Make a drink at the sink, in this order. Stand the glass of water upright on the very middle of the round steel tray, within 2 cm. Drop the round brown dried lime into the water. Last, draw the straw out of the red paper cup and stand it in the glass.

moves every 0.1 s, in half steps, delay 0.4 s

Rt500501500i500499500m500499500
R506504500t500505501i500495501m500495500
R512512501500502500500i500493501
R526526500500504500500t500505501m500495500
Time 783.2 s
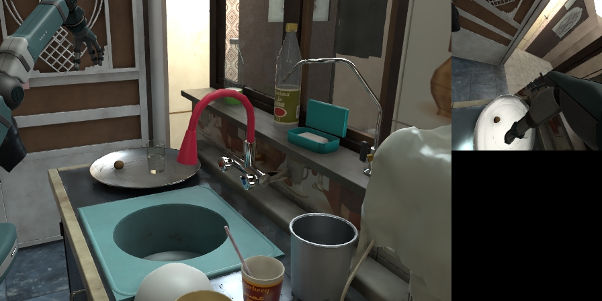C519 R385556633500600500531500595096t515488623i521606624m504606625e358559539

R538540501500506500500t500505501m500499500
R552552502500510500500t500511502i500495501m500498500
R566564503500512500500t500501500i500501500m500498500
R572570503502512500500i500501500
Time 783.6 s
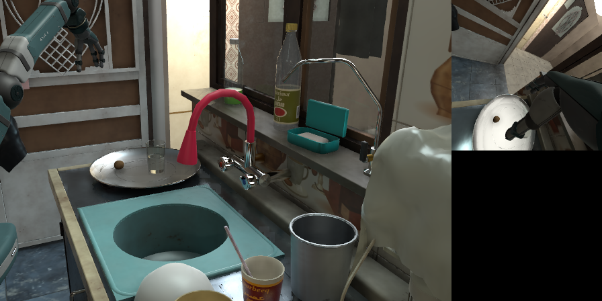C519 R387558634500600500532500595093t515493624i521599625m504602625e358558538

R574572503502512500500t500495499
R574572503500510500500
R574574503500510498500
R574574503500510500500
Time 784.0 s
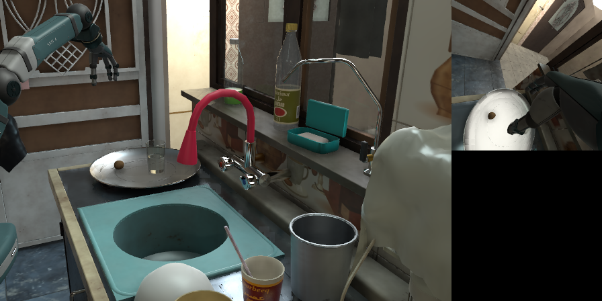C519 R399570634500600500539500592084t515499625i521597626m504599625e360554532

R574572501500510500500
R574572503500510500500
R574572503502510500500
R566566501502508498500
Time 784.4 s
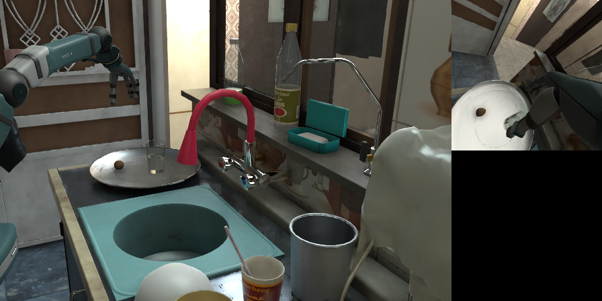C519 R415586635500600500546500589088t515495624i521598626m504599625e364556532

R556556500500506498500
R544542501500506500500
R530528502
R516514499500502500500
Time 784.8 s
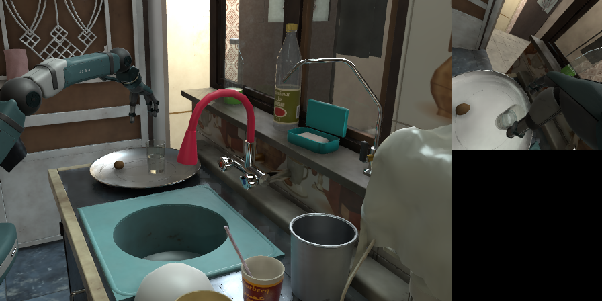C519 R430602636500600500553500585088t515495624i521598626m504599625e371561535

R506504496
hold
hold
R500502500t500501500m500499500
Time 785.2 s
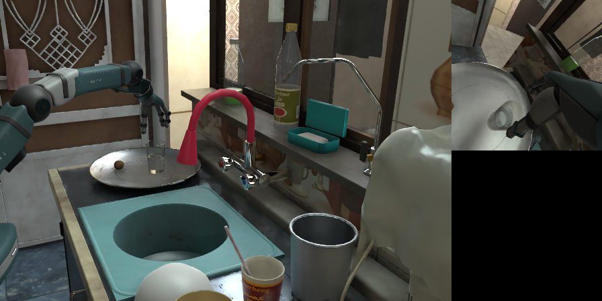C519 R439610637500600500556500583088t515495624i521598626m504599625e376566537

R500512500t500505500i500496500m500495500
R500526498
R502544498t500504500m500495500
R502556498t500502500m500499500
R502560498t500510501i500494501m500496500
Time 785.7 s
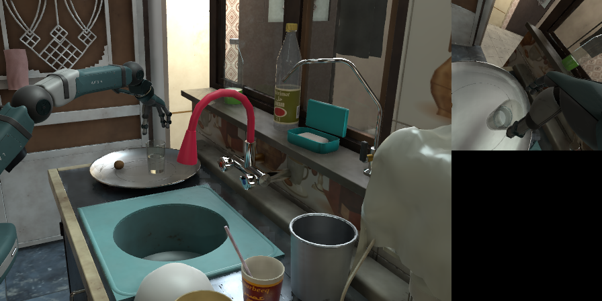C519 R439611637500600500556500583087t515496624i521598626m504598625e377566538

R500558496t500502500i500499500m500499500
R500548496t500508500i500495500m500496500
R502534498t501516500i500491500m500494500
R500518500t501523498i500485500m500491499
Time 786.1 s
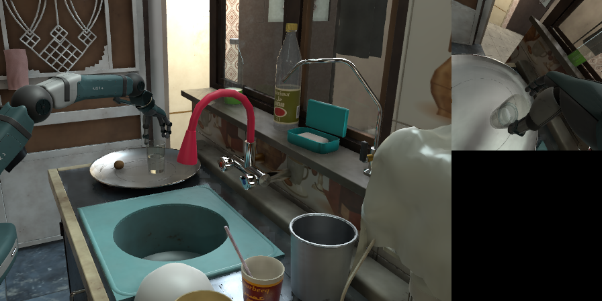C519 R439621636500600500556500583078t515501625i521594626m504593625e376566537

R500506500t500495499i500498499m500495500
Rt500501499m500498500
Rt500512499i499494500m500497500
Rt501525497i499488500m500496500
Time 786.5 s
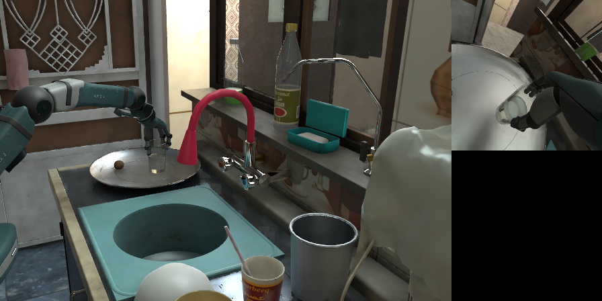C519 R440630636500600500556500583059t516513625i521586626m504588625e377567538

Rm500495499
Rt502523496i500483499m500490499
Ri500482498
hold
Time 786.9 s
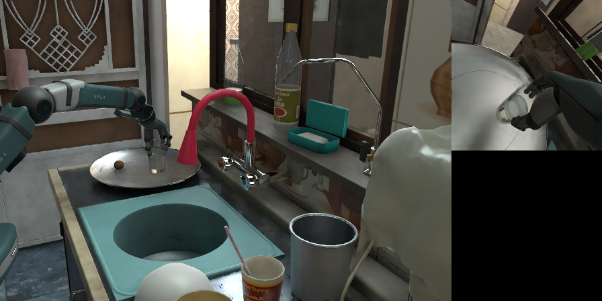C519 R440631636500600500556500583057t515513625i521585626m504586625e377567538

Ri499483498
R500498500
R500490500
R498480500
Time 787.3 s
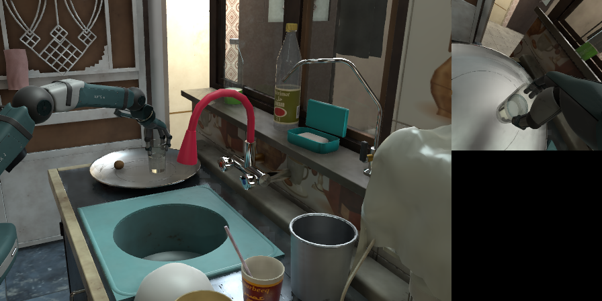C519 R440631636500600500556500583055t515514625i522585626m503585625e377567538

R492470503
R483468509502498500500
R471476516500494500500
R462486521500492500500
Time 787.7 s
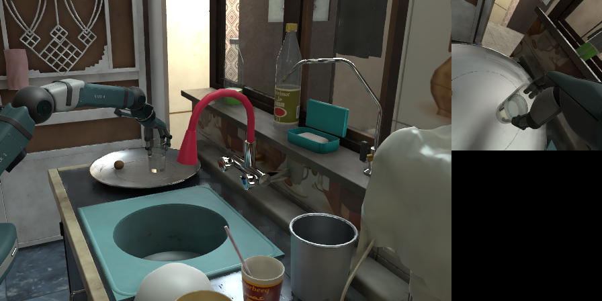C519 R440630636500600499556501583055t515514625i522584626m503584625e377567538

R460498521500494500500
R467510518500494500500
R477518512
R487522507
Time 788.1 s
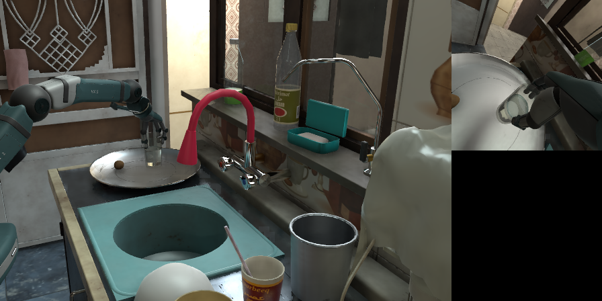C519 R435625639500600500554500584055t515514625i522584626m503584625e375566538

R494522504
R498518500500500500500
R498508500
hold
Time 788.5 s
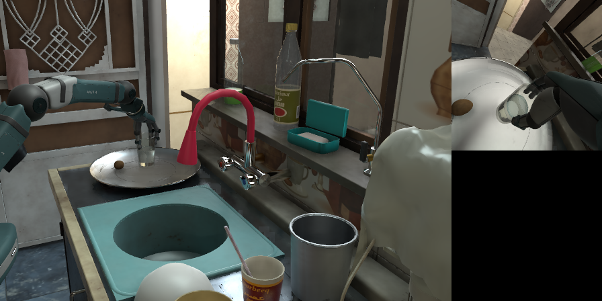C519 R429627642500600500551500586055t515514625i522584626m503584625e373566539

hold
hold
R500500498t500512499i499492500m501496500
Rt500499500i500499500m500499500
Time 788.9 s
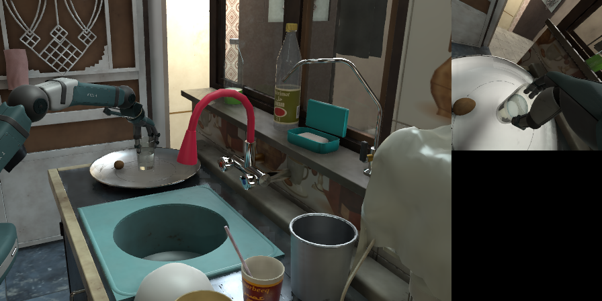C519 R428631643500600500551500586055t515514625i522584626m503584625e373566540

Rt500498500i500502500m500502500
Rt500496500i500504500m500504500
Rt500488500i500511500m500511500
Rt500487500i500511500
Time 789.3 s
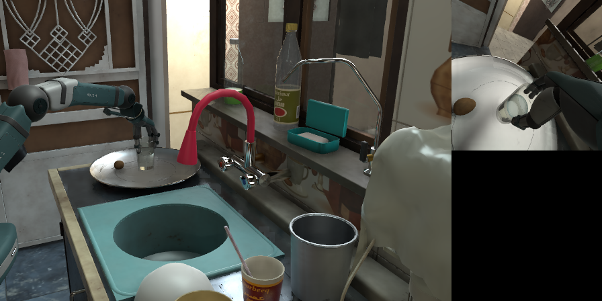C519 R428631642500600500551500586056t515513625i521585626m503585626e373566540

Rt500491500i500504500m501505500
Rt500497499
hold
Rt500501500
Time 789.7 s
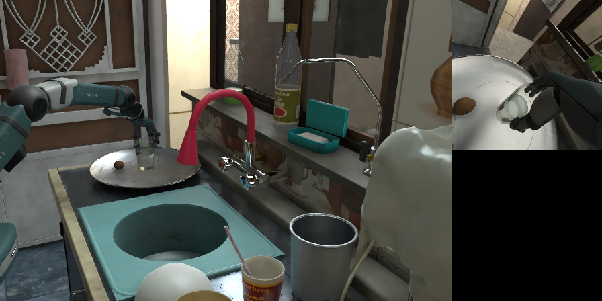C519 R428631642500600500551500586073t515504625i522593626m503592626e373566540

hold
hold
R500488500
R500472500
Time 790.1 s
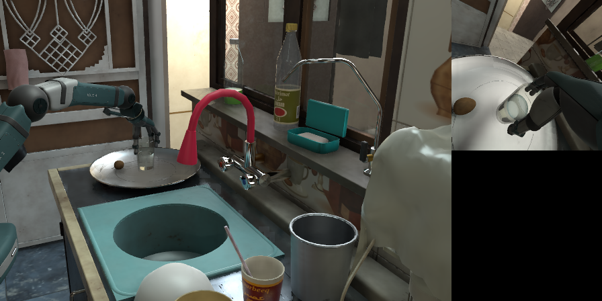C519 R428631642500600500551500586080t515499624i522594626m504595626e373566540

R500452500
R498440500
R488444499500498500500
R476458502500496500500t500504500i500496500m500495500
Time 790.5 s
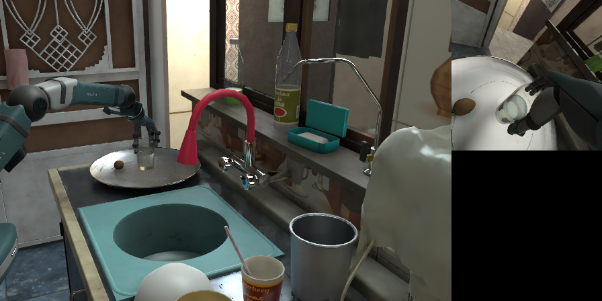C519 R428629642500600500551500586080t515500625i522594626m504595626e373566540

R454474505500492500500t500510500i500490500m500489500
R433490505500490500500t500510500i500490500m500488500
R419496506500488500500t500509500i500491500m500494500
R415500508500488500500t500502500i500497500m500495500
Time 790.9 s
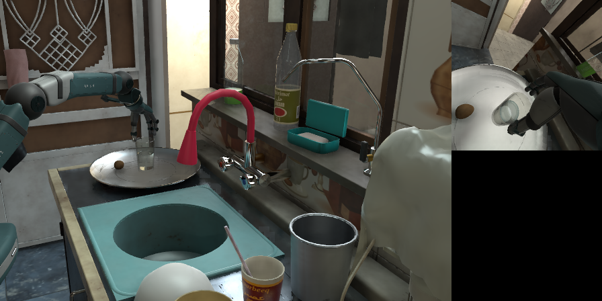C519 R427618642500600500550500587079t515500625i522594626m504595626e372565539

R429512505500490500500t500502500i500496500
R450526504500492500500t500502500
R470550504
R486568501t500505499i500497499m500497499
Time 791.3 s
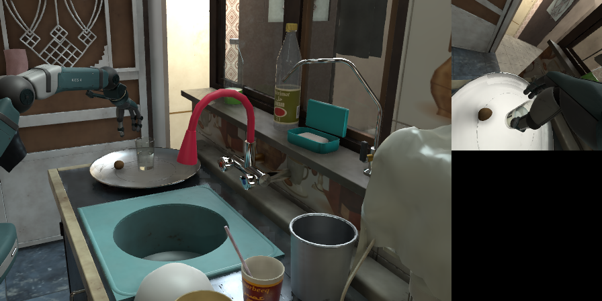C519 R412615644500600500543500590057t515511625i521583626m504583626e366560536

R496574500t500501500i500500499m500500499
R498570500i500501500
R498554500m500501500
R500536500
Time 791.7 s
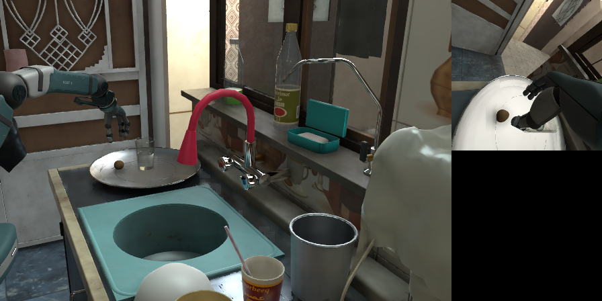C519 R403624645500600500538500592052t515513625i521580626m504580626e362557535

R500516500
hold
R500500500
hold
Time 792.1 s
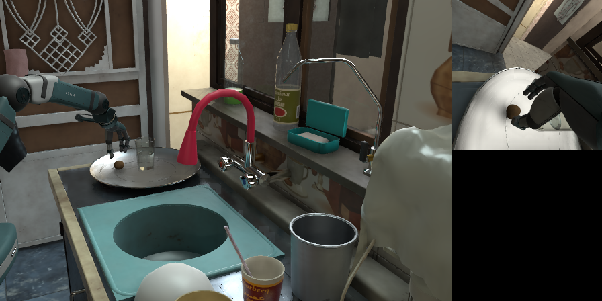C519 R402637645500600500538500592052t515513625i521580626m504580625e362560538

R500502500
R500510500
R500520498
R500532498
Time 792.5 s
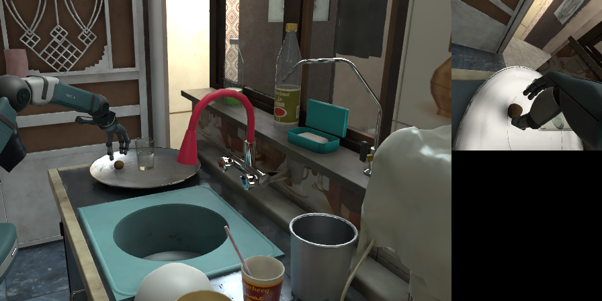C519 R402638645500600500538500592052t515513625i521580626m504580625e363560538

R500538498t500506500i500495500m500495501
R500534500
R500526500i500495500m500495500
R500514498t500505500i500494500m500494500
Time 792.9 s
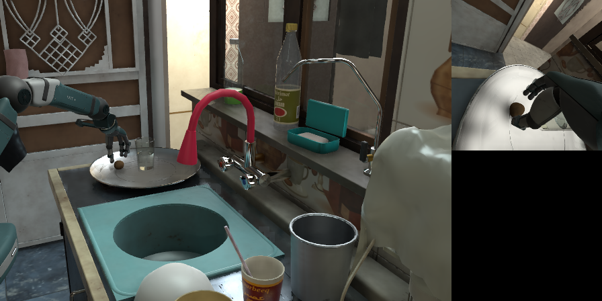C519 R402641645500600500538500592052t515513625i521580626m504580625e363561539

R500504498t500505500i500494500m500494500
Rt500505500i500494500m500494500
Rt500505500i500494500m500494500
Rt500505500i500494500m500494500
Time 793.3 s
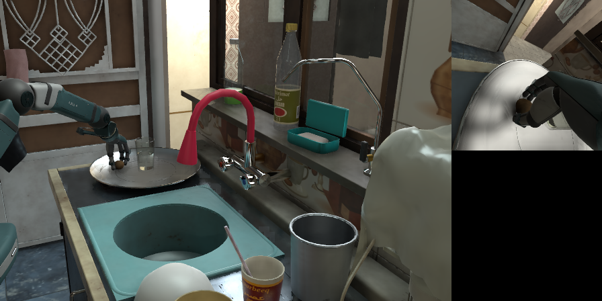C519 R402648644500600500538500592041t515519625i521575626m504575626e364563540

Rt500502499i500498499m500499499
Rt500506499i499497499m500499499
Rt500510497i499495498m500498498
Rt500513497i499493498m500496498
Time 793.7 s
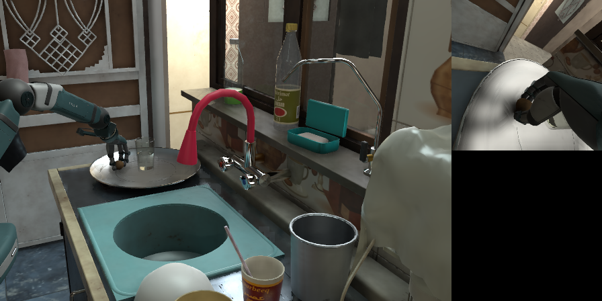C519 R403648644500600500538500592029t516523625i521568626m504568626e364563541

Rt500511497
R500496500m500496499
R500486500
R500470500
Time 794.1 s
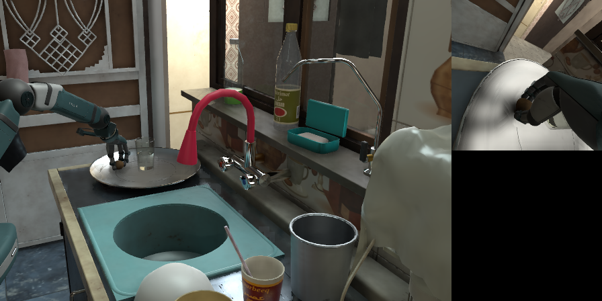C519 R403648644500600500538500592027t516525624i521567625m504567625e364563541

R500446500
R500424500
R500404498
R502396498
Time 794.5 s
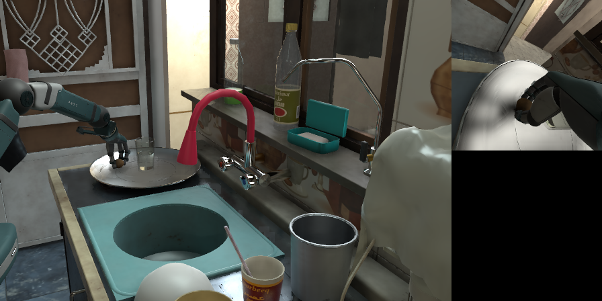C519 R403646644500600500538500592027t515525624i521567625m504567625e364562540

R508404499
R520420499500502500500
R542444499500506500500
R564468499500510500500
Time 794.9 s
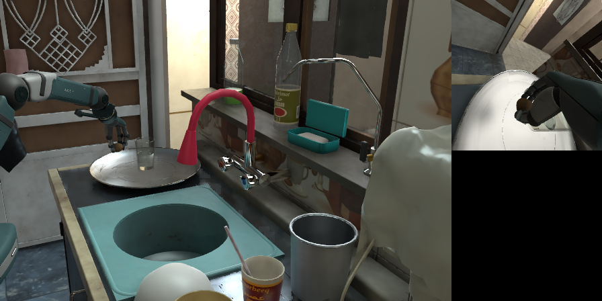C519 R403629644500600500538500592027t515525624i521567625m504567625e362559537

R582486500500512500500
R588500498500514500500
R572514497500510500500
R550526496500506500500
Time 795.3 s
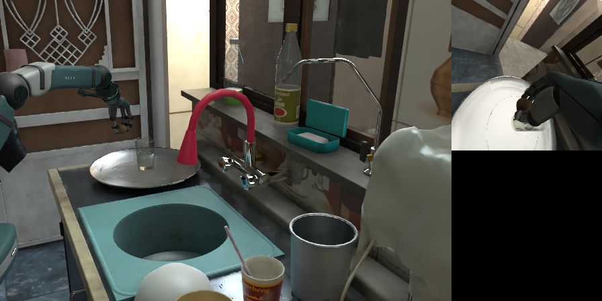C519 R409613644500600500541500591027t515525624i521567625m504567625e363558535

R528530498500504500500
R512530499
R504520498
hold
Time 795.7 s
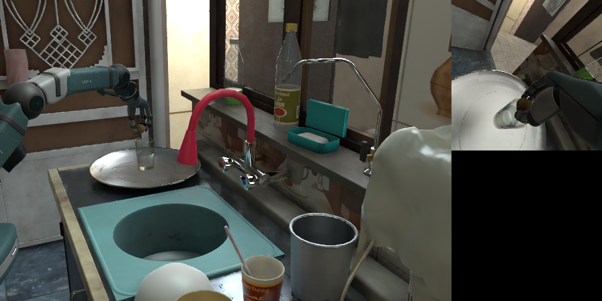C519 R425615644500600500549500587027t515525624i521567625m504567625e371565539

hold
hold
Rt500508498i500495499m500497499
Rt500503500i500498500m500499500
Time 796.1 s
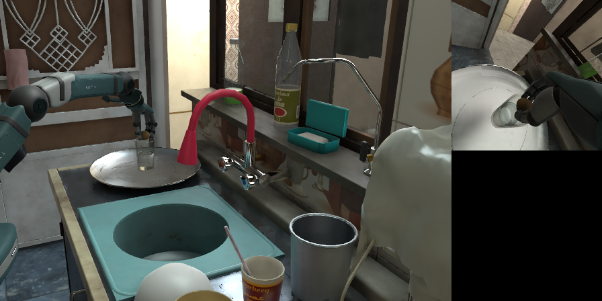C519 R428620644500600500550500587027t515525624i521567625m504567625e373567540

Rt500499500i500501500m500501500
Rt500497500i500503500m500503500
Rt500495500i500505500m500505500
Rt500495500i500507500m500506500
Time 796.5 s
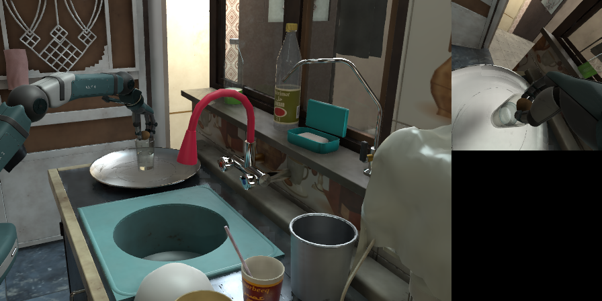C519 R428620644500600500550500587027t515525624i521567625m504567625e373567540

Rt500497500i500505500
Rt500499500
R498498498t500496500i500505500m500505500
R496490496t500490500i500510500m500510500
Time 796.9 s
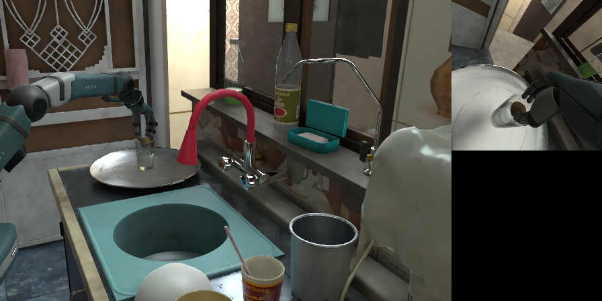C519 R428620644500600500550500587035t515521624i521571625m504571625e373567540

R495480492t500491500
R493468485i500505500
R491458481
R491462483
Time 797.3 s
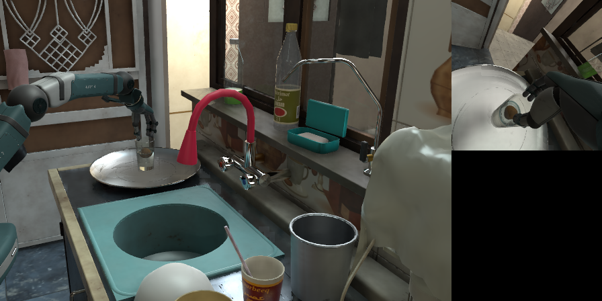C519 R428619644500600500550500587045t515517624i521577625m504577625e373566540

R493474487
R496488494500500500500
R500496498
hold
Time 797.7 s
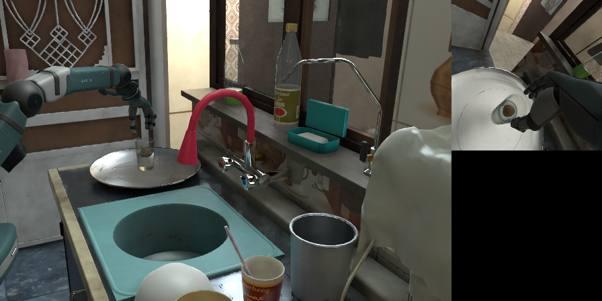C519 R426612641500600500550500587059t515510624i521584626m504584625e371563537

hold
hold
Rt500499500i500501500m500499500
Rt500495501i499507501m500488496
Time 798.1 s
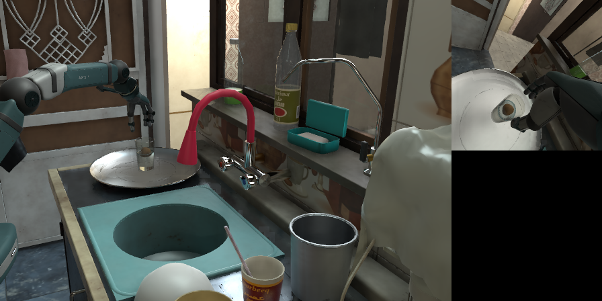C519 R425610639500600500550500587060t515509624i521584626m504584625e370561536

Rt500487500i496514500m501471481
Rt500482499i495518498m502465463
Rt500484498i495514497m502474461
Rm501488473
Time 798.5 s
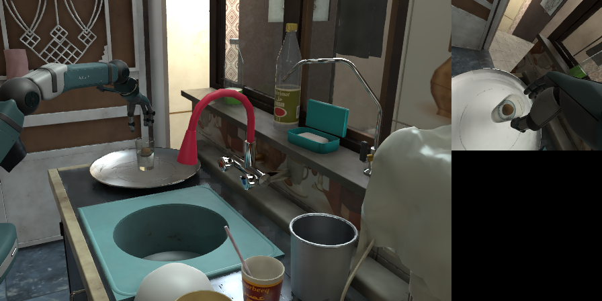C519 R425610639500600500550500587060t515509624i521585626m504583625e370561536

Ri499503499
Rm500499493
Rm500500495
hold
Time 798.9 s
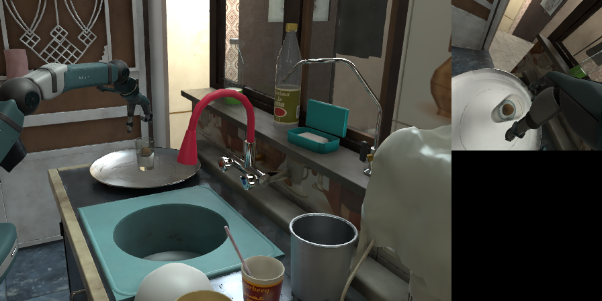C519 R425610639500600500550500587070t515490624i516604624m506545585e370561536

Rt500503501i500494502
R501498488502502500500t500512501i500482502
R502498474504506500500t500511501
R502496450506510502500t500513500i500488500
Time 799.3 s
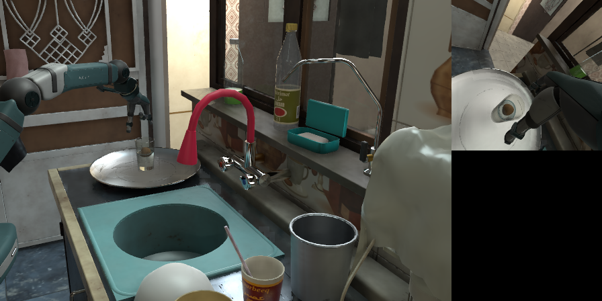C519 R425610639500600500550500587072t515488623i515606623m506543575e370561536

R503496428508514503500t500511500i500489500
R507494406512520503500t500512500i500488500
R510494392514524503500t500513500i500489500
R514494385514526503500t500511500i500488500
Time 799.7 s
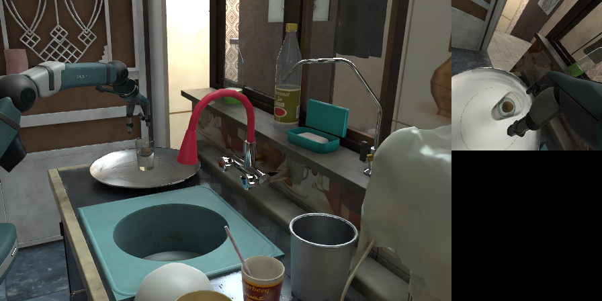C519 R426609636500600502552498585052t515499624i515589626m506543574e369558533

R518496383514528503500t500510500i500495500
R520498385516530503500t500509500i500494500
R522500383516530503500t500499500
R524498383516532501500t501502499i501491498m500500499
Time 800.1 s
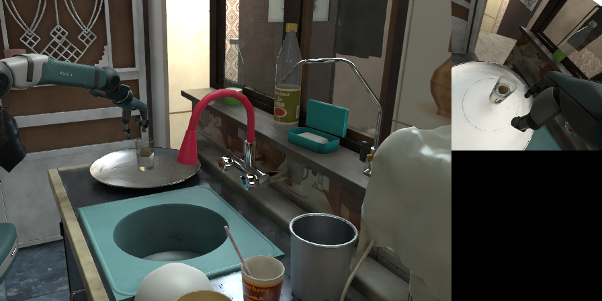C519 R427608615499599512565492575031t515513624i515576626m506543574e362546516

R528498384516532501500t501501500i500498500m501500500
R530500384516534501500t500505499i500497499
R532502386516534501500t500501500i499503500
R532502390516534501500t500501500i500499500
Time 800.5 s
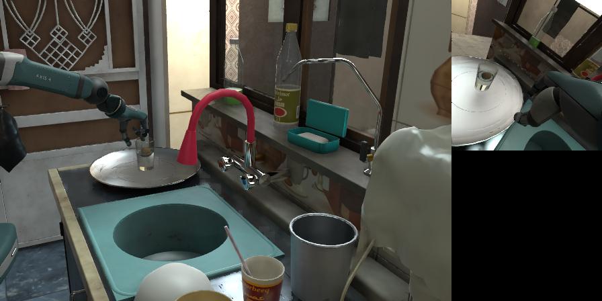C519 R431608591501597525581484557021t515520624i515569626m506543574e353539498

R534500392516534499500t500504499i500496499m499500499
R534500394516534497500t500501500i500501500m499500500
R535502396516534497500t500502500i500499500
R535502398516536497500t500500501i500504501
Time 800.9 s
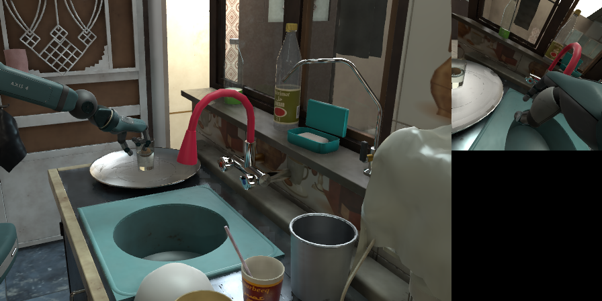C519 R437607568509593536592479532016t515523624i515567625m507543574e342537486

R537502398516536497500t500502500i500499500
R537502398516534495500t500500501i500502500
R537502398517534493500
R539504399517534493500t500499500
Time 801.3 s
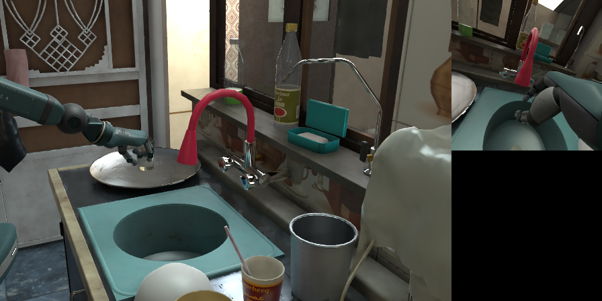C519 R444607546521587545597475505014t515525624i516566625m506543574e334537481

R541504399517534493500
R541504397517534493500
R541504397517534491500
R544504395517534489500
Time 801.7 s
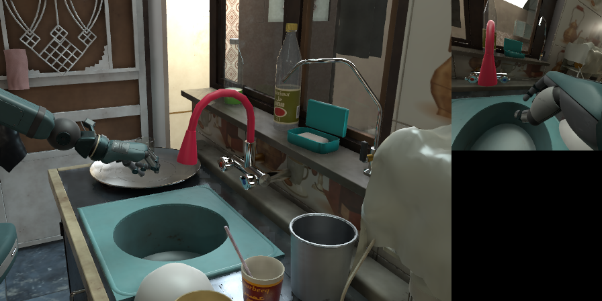C519 R451607526536579549593472477015t515525625i516567625m506543574e329538481

R548504393519534487500
R548506393519532487500
R548506391517530487500
R550506391517530485500
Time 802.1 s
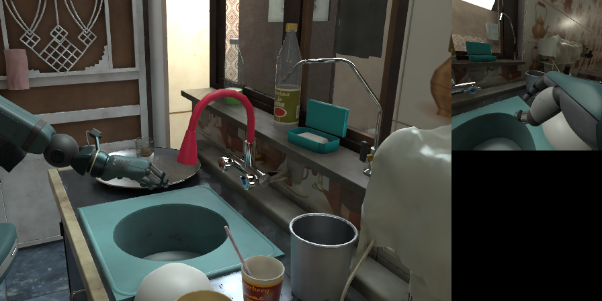C519 R460608505552570549583472451015t515525624i516568625m506543574e331537483

R552508391517528485500
R552508391515526483500
R552506391515526483500
R552506391517524483500
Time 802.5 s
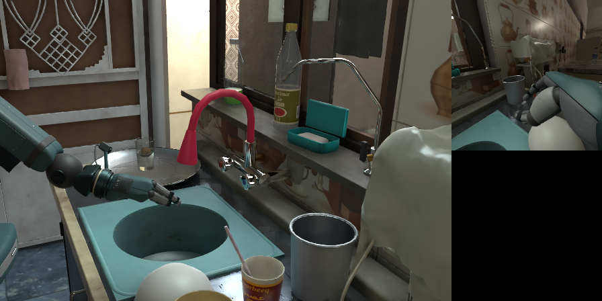C519 R470608483569558544566474430015t515525624i516568625m506543574e341537484

R552508393515522481500
R547508403513518483500
R540508415511516485500
R529506436509512489500
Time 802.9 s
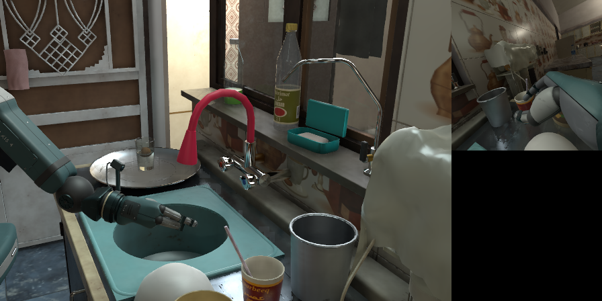C519 R482609461583543536549477416015t515525624i516568625m506543574e356538481

R519504457505508492500
R510500477
R503500490
R500500496
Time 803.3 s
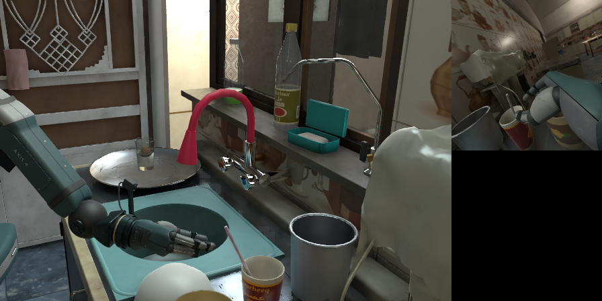C519 R491610442591530529535480409015t515525624i516568625m506543574e370543474

hold
Rt500503500i499498500
R508498507500498500500i500499500
R515496515500496500500t500502500
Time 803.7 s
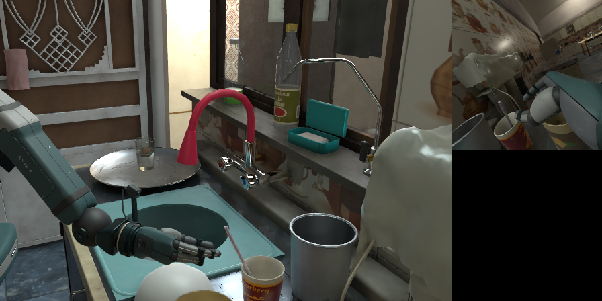C519 R493610438592527527533481408015t515525624i516568625m506543574e374545472

R526496524498494500500t500502500i500499500
R534494528498492500500t500501500
R532494528498494500500t500502500
R524496524498494498500t499500500
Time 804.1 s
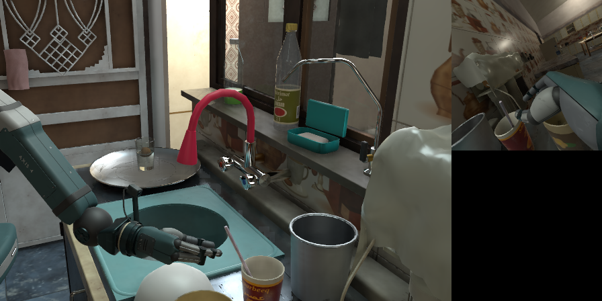C519 R494610439592527528533481408012t515527624i516567625m506543574e374545472

R513496513t500502500i500498500
R506500504t500506499i500494499m500500498
Rt500499500i500499500m500500501
hold
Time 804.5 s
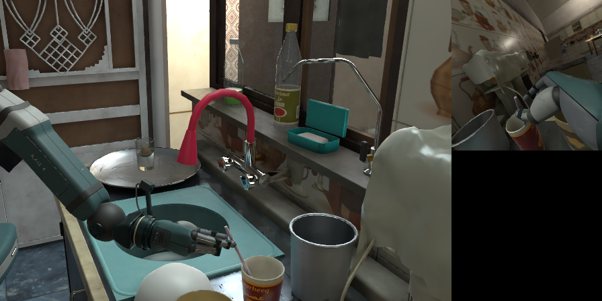C519 R501608445591527532538479410011t516529624i516566625m506543574e377546473

Rt500501501i500499501
Ri500497500m500501500
Rt500504500i500496500
Rt500506500i500495500
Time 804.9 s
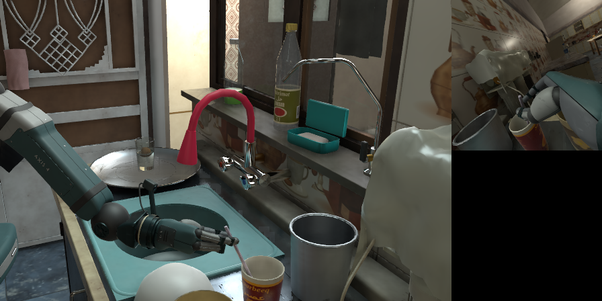C519 R502608446591527532538479410007t515531624i516564625m506543574e378547473

Ri500496500
Rt500505500i500495500
Rt500505500i501495500
Rt500505500i501495500
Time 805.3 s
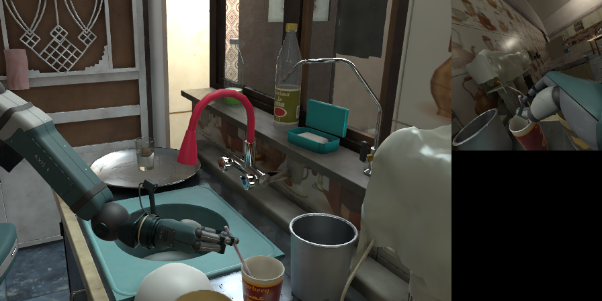C519 R502608446591527532538479410004t515533625i516561625m506544574e378547473

R500498500t500501499i500499499
R498490500t500501499i500499499m500500499
R496480500
R490462501
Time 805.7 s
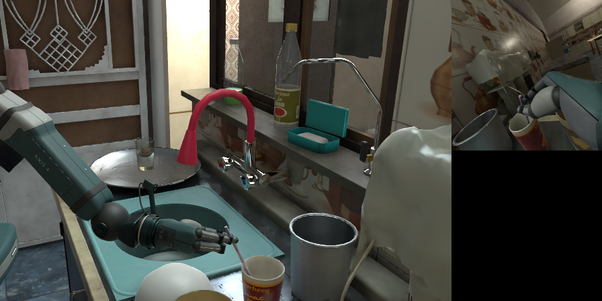C519 R502608446591527532538479410000t515538625i516557626m506544574e378547473

R488444501m500500499
R484424501
R480410503
R478402502500500500500
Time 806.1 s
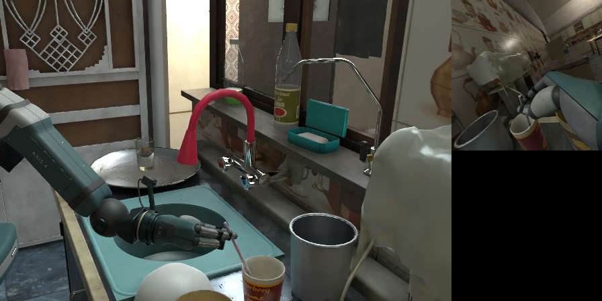C519 R501605446591527532538479410000t515538625i516557626m506544573e377546473

R478400502
R482414501
R484432501500500500500
R490458499
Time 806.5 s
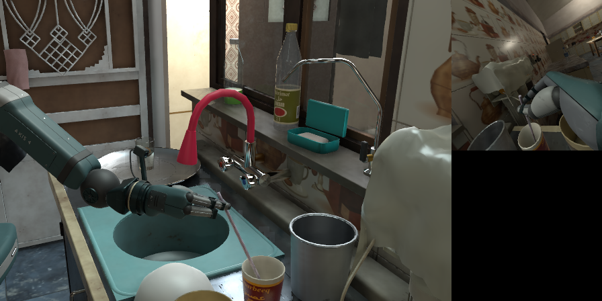C519 R497588446591527532538479410000t515538625i516557626m506544573e366541476

hold
R502498500
hold
hold
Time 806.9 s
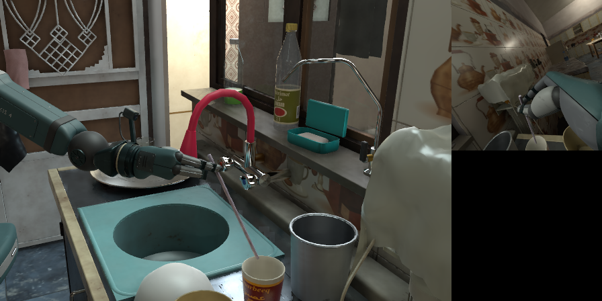C519 R493571447591527531537479410000t515538625i516557626m506544573e355538480

R495500508500498502500
R491500519500496504500
R483498541502494506500
R476498558503490510500
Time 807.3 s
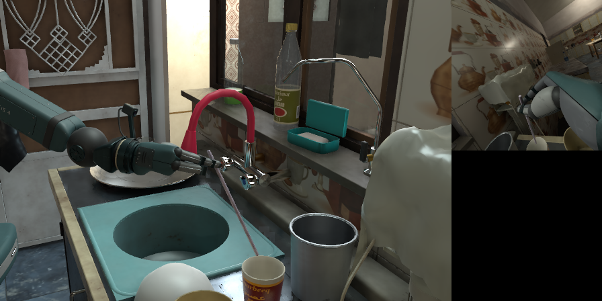C519 R493570447591527531537479410000t515538625i516557626m506544573e354538480

R468498578503488514500
R463496594503484516500
R459496601503482516500
R458496605503480518500
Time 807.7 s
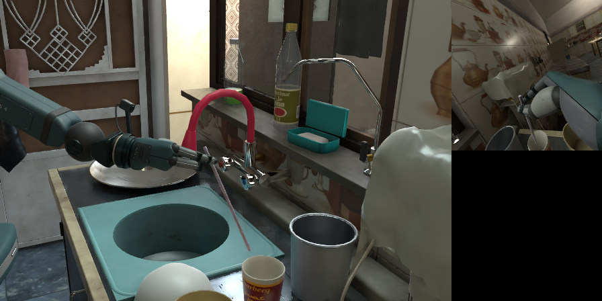C519 R491570453589530535541481411000t515538625i516557626m506544573e351538481

R460496607503478518500
R460496607501478516500
R460498607501476516500
R460498609501476516500
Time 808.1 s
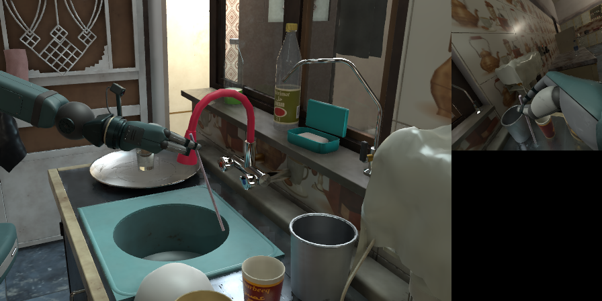C519 R482570473580539546553488416000t515538625i516557626m506544573e340537484

R462496612499476516500
R462496612499474514500
R462496610499474512500
R462496612497474512500
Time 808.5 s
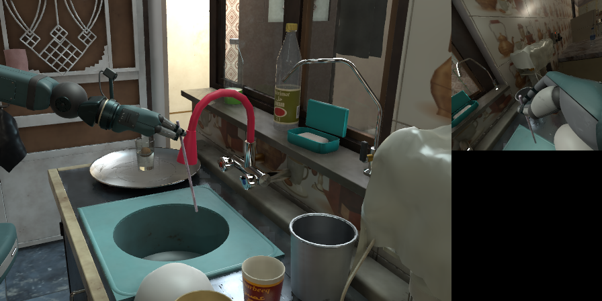C519 R472569495567547558567496426000t515538625i516557626m506544573e330538484

R462498614497472512500
R462498614497474512500
R462498614497474510500
R462496614497474508500
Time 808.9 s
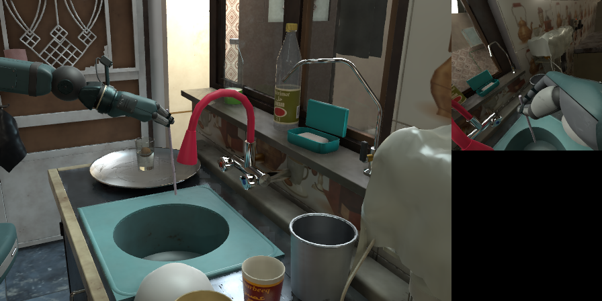C519 R464569518550554568579503439000t515538625i516557626m506544573e327538482

R462496614498474506500
R462498614500474504500
R464498616500474504500
R464498616500474502500
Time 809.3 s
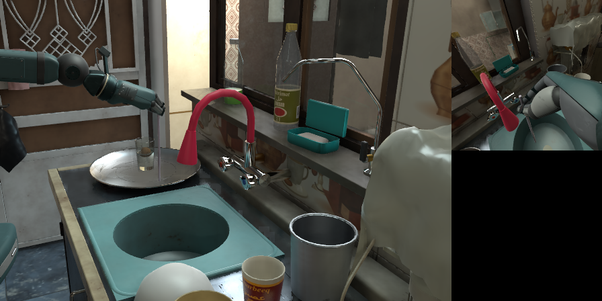C519 R455569542532559574589508456000t515538625i516557626m506544573e329538480

R464498616500476500500
R464498614502476500500
R464498616502478498500
R464498616504478496500
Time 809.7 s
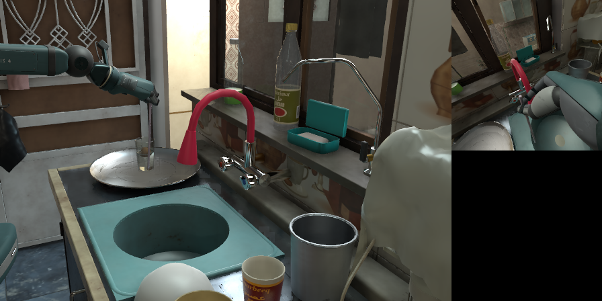C519 R447568565515561578596510473000t515538625i516557626m506544573e335537481

R466498616506480494500
R466498614508480495500
R468500614511482493500
R470500612513482491500
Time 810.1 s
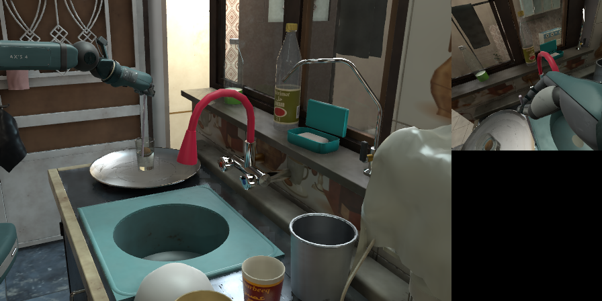C519 R439568589502561579599510490000t515538625i516557626m506544573e343537487

R473500598515486491500
R478500583515488491500
R484500561511492493500
R491498539508494495500
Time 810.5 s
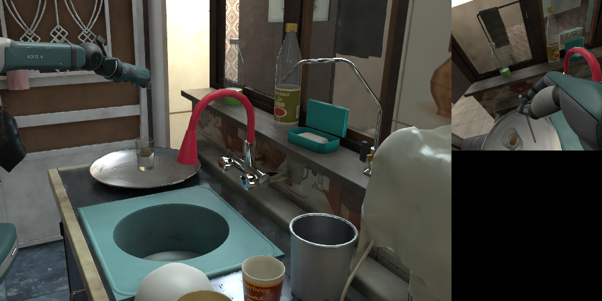C519 R432568613493557582600505504000t515538625i516557626m506544573e350538496

R495498520
R498500506
hold
hold
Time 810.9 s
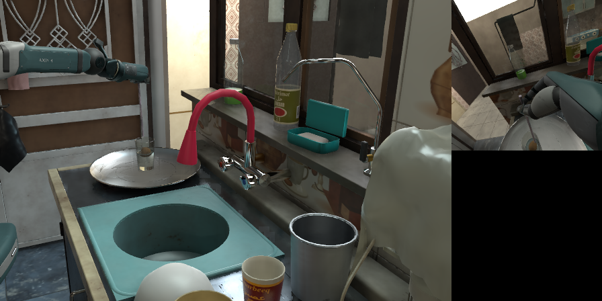C519 R428568629490551586599499512000t515538625i516557626m506544573e355541505

R500510500
R500524500
R500540500498500500500
R498552500
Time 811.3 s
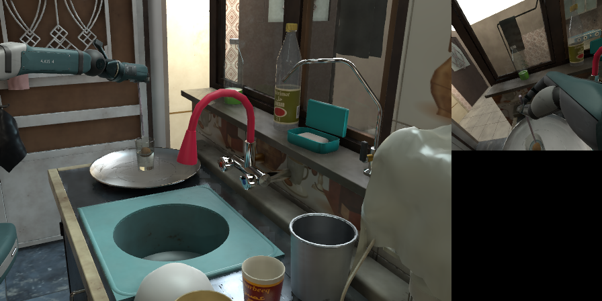C519 R427567630490549586599498513000t515538625i516557626m506544573e355541506

R498558498
R498558496502500500500
R500554496504502500500
R500548498504502500500
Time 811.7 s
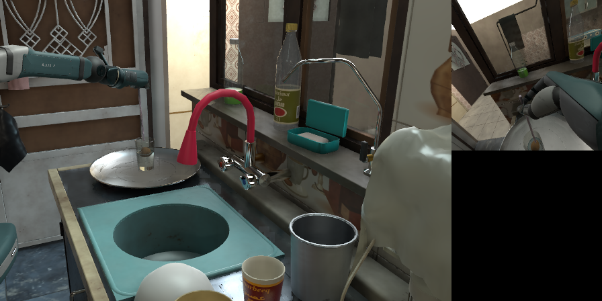C519 R427574630490550586599498513000t515538625i516557626m506544573e355541506

R500546500504500500500
R500544500506500498500
R500544500508502499500
R500542500508502501500
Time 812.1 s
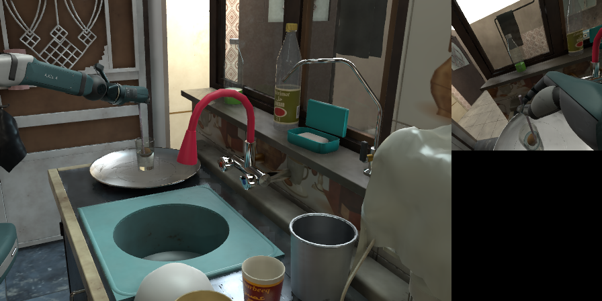C519 R427586630490548587599498513000t515538625i516557626m506544573e356542508

R500536502506500500500
R500526502504500498500
R500514500
hold
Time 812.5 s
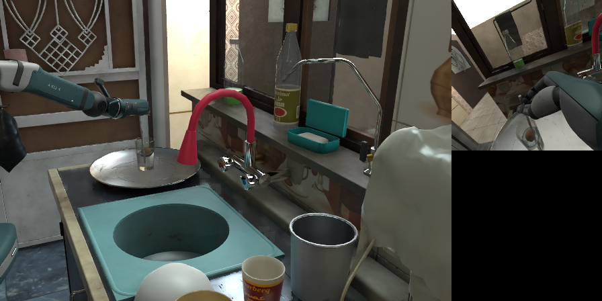C519 R427596630491544590599496512000t515538625i516557626m506544573e358543510

hold
hold
R500500498
Rt500501500
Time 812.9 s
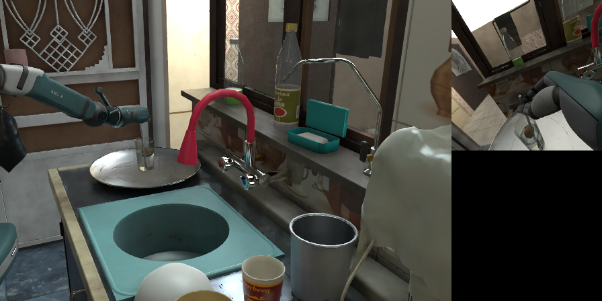C519 R427600630491541591599495512000t515538625i516557626m506544573e359544512

Rt500501500i500499500
Rt500498500i500502500
Rt500496500i500504500
Rt500491500i499508500
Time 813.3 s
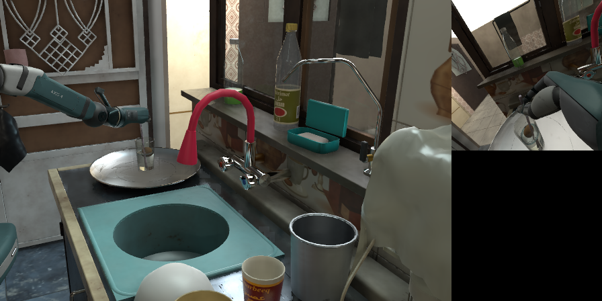C519 R427600630491542591599495511000t515538625i516557626m506544573e359544512

R500500500t500493500i499506500m500500501
hold
hold
hold
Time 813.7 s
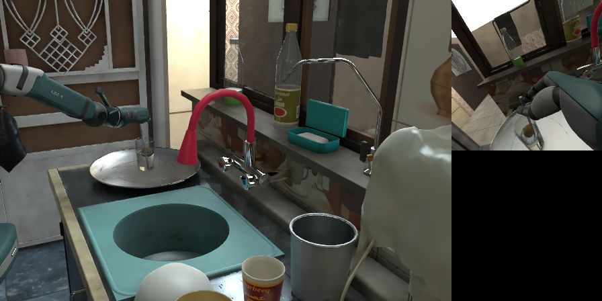C519 R427600630491542591599495511001t515535625i516559625m506544573e359544512

hold
R500500496t500492500i500509500m500499501
R501498486500502500500t500487500i500513500
R502494472500504500500
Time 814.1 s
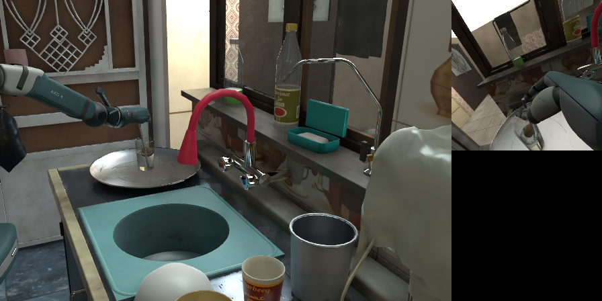C519 R427600630491542591599495511009t515529625i515564625m506544574e359544512

R503490454500506500500
R502486440500506500500
R495478431500506500500
R489470429500506500500
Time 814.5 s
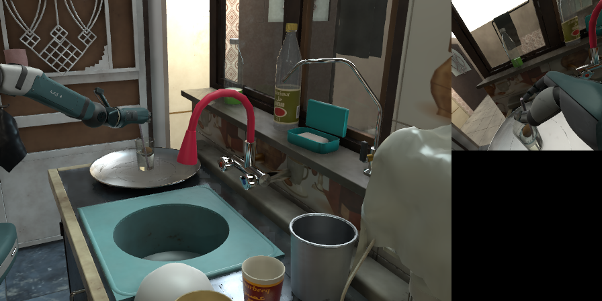C519 R427600628492542591599496511023t515521625i516573626m506543575e359544511

R484468437500506500500
R484472449
R488480465
R493488479500502500500
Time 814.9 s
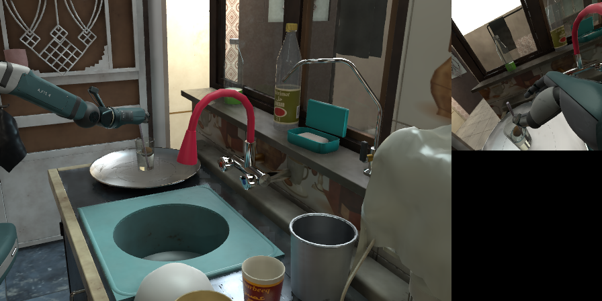C519 R427596615496541591600495506028t515517625i515577626m506543575e354540503

R497494492
hold
R500500500
hold
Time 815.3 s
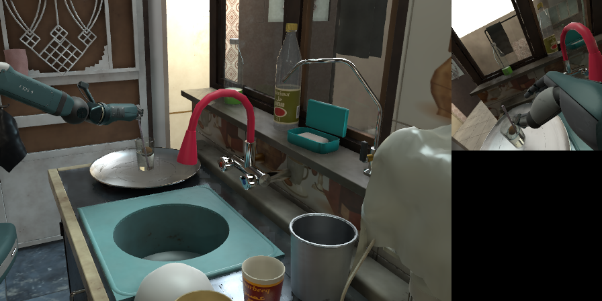C519 R424591605499541591600495504028t515517625i515577626m506543575e347538492

hold
hold
hold
hold
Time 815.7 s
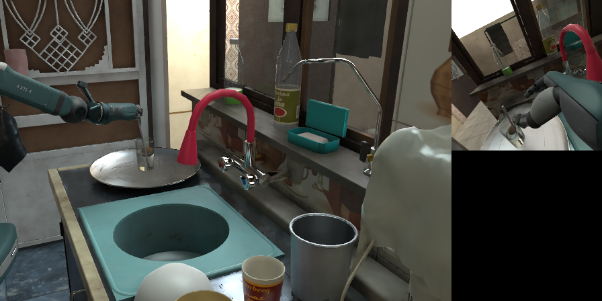C519 R424591604499541591600495503028t515517625i515577626m506543575e346537491

hold
hold
hold
hold
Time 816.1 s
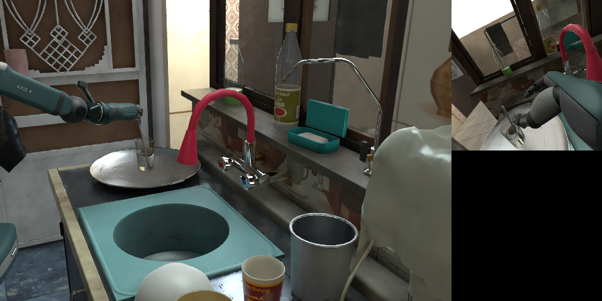C519 R424591604499541591600495503028t515517625i515577626m506543575e346537491

hold
hold
hold
hold
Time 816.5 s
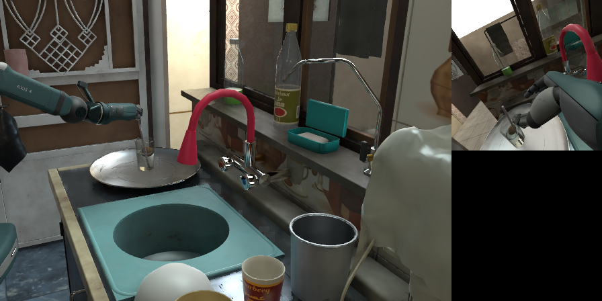C519 R424591604499541591600495503028t515517625i515577626m506543575e346537491

hold
hold
hold
hold
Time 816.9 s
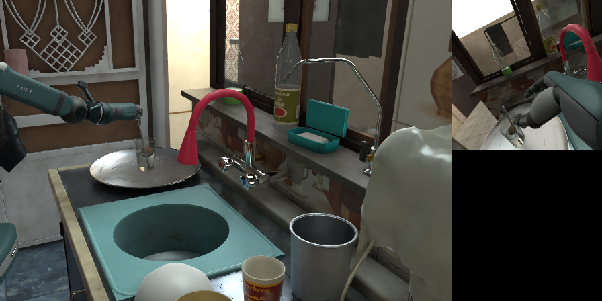C519 R424591604499541591600495503028t515517625i515577626m506543575e346537491

done
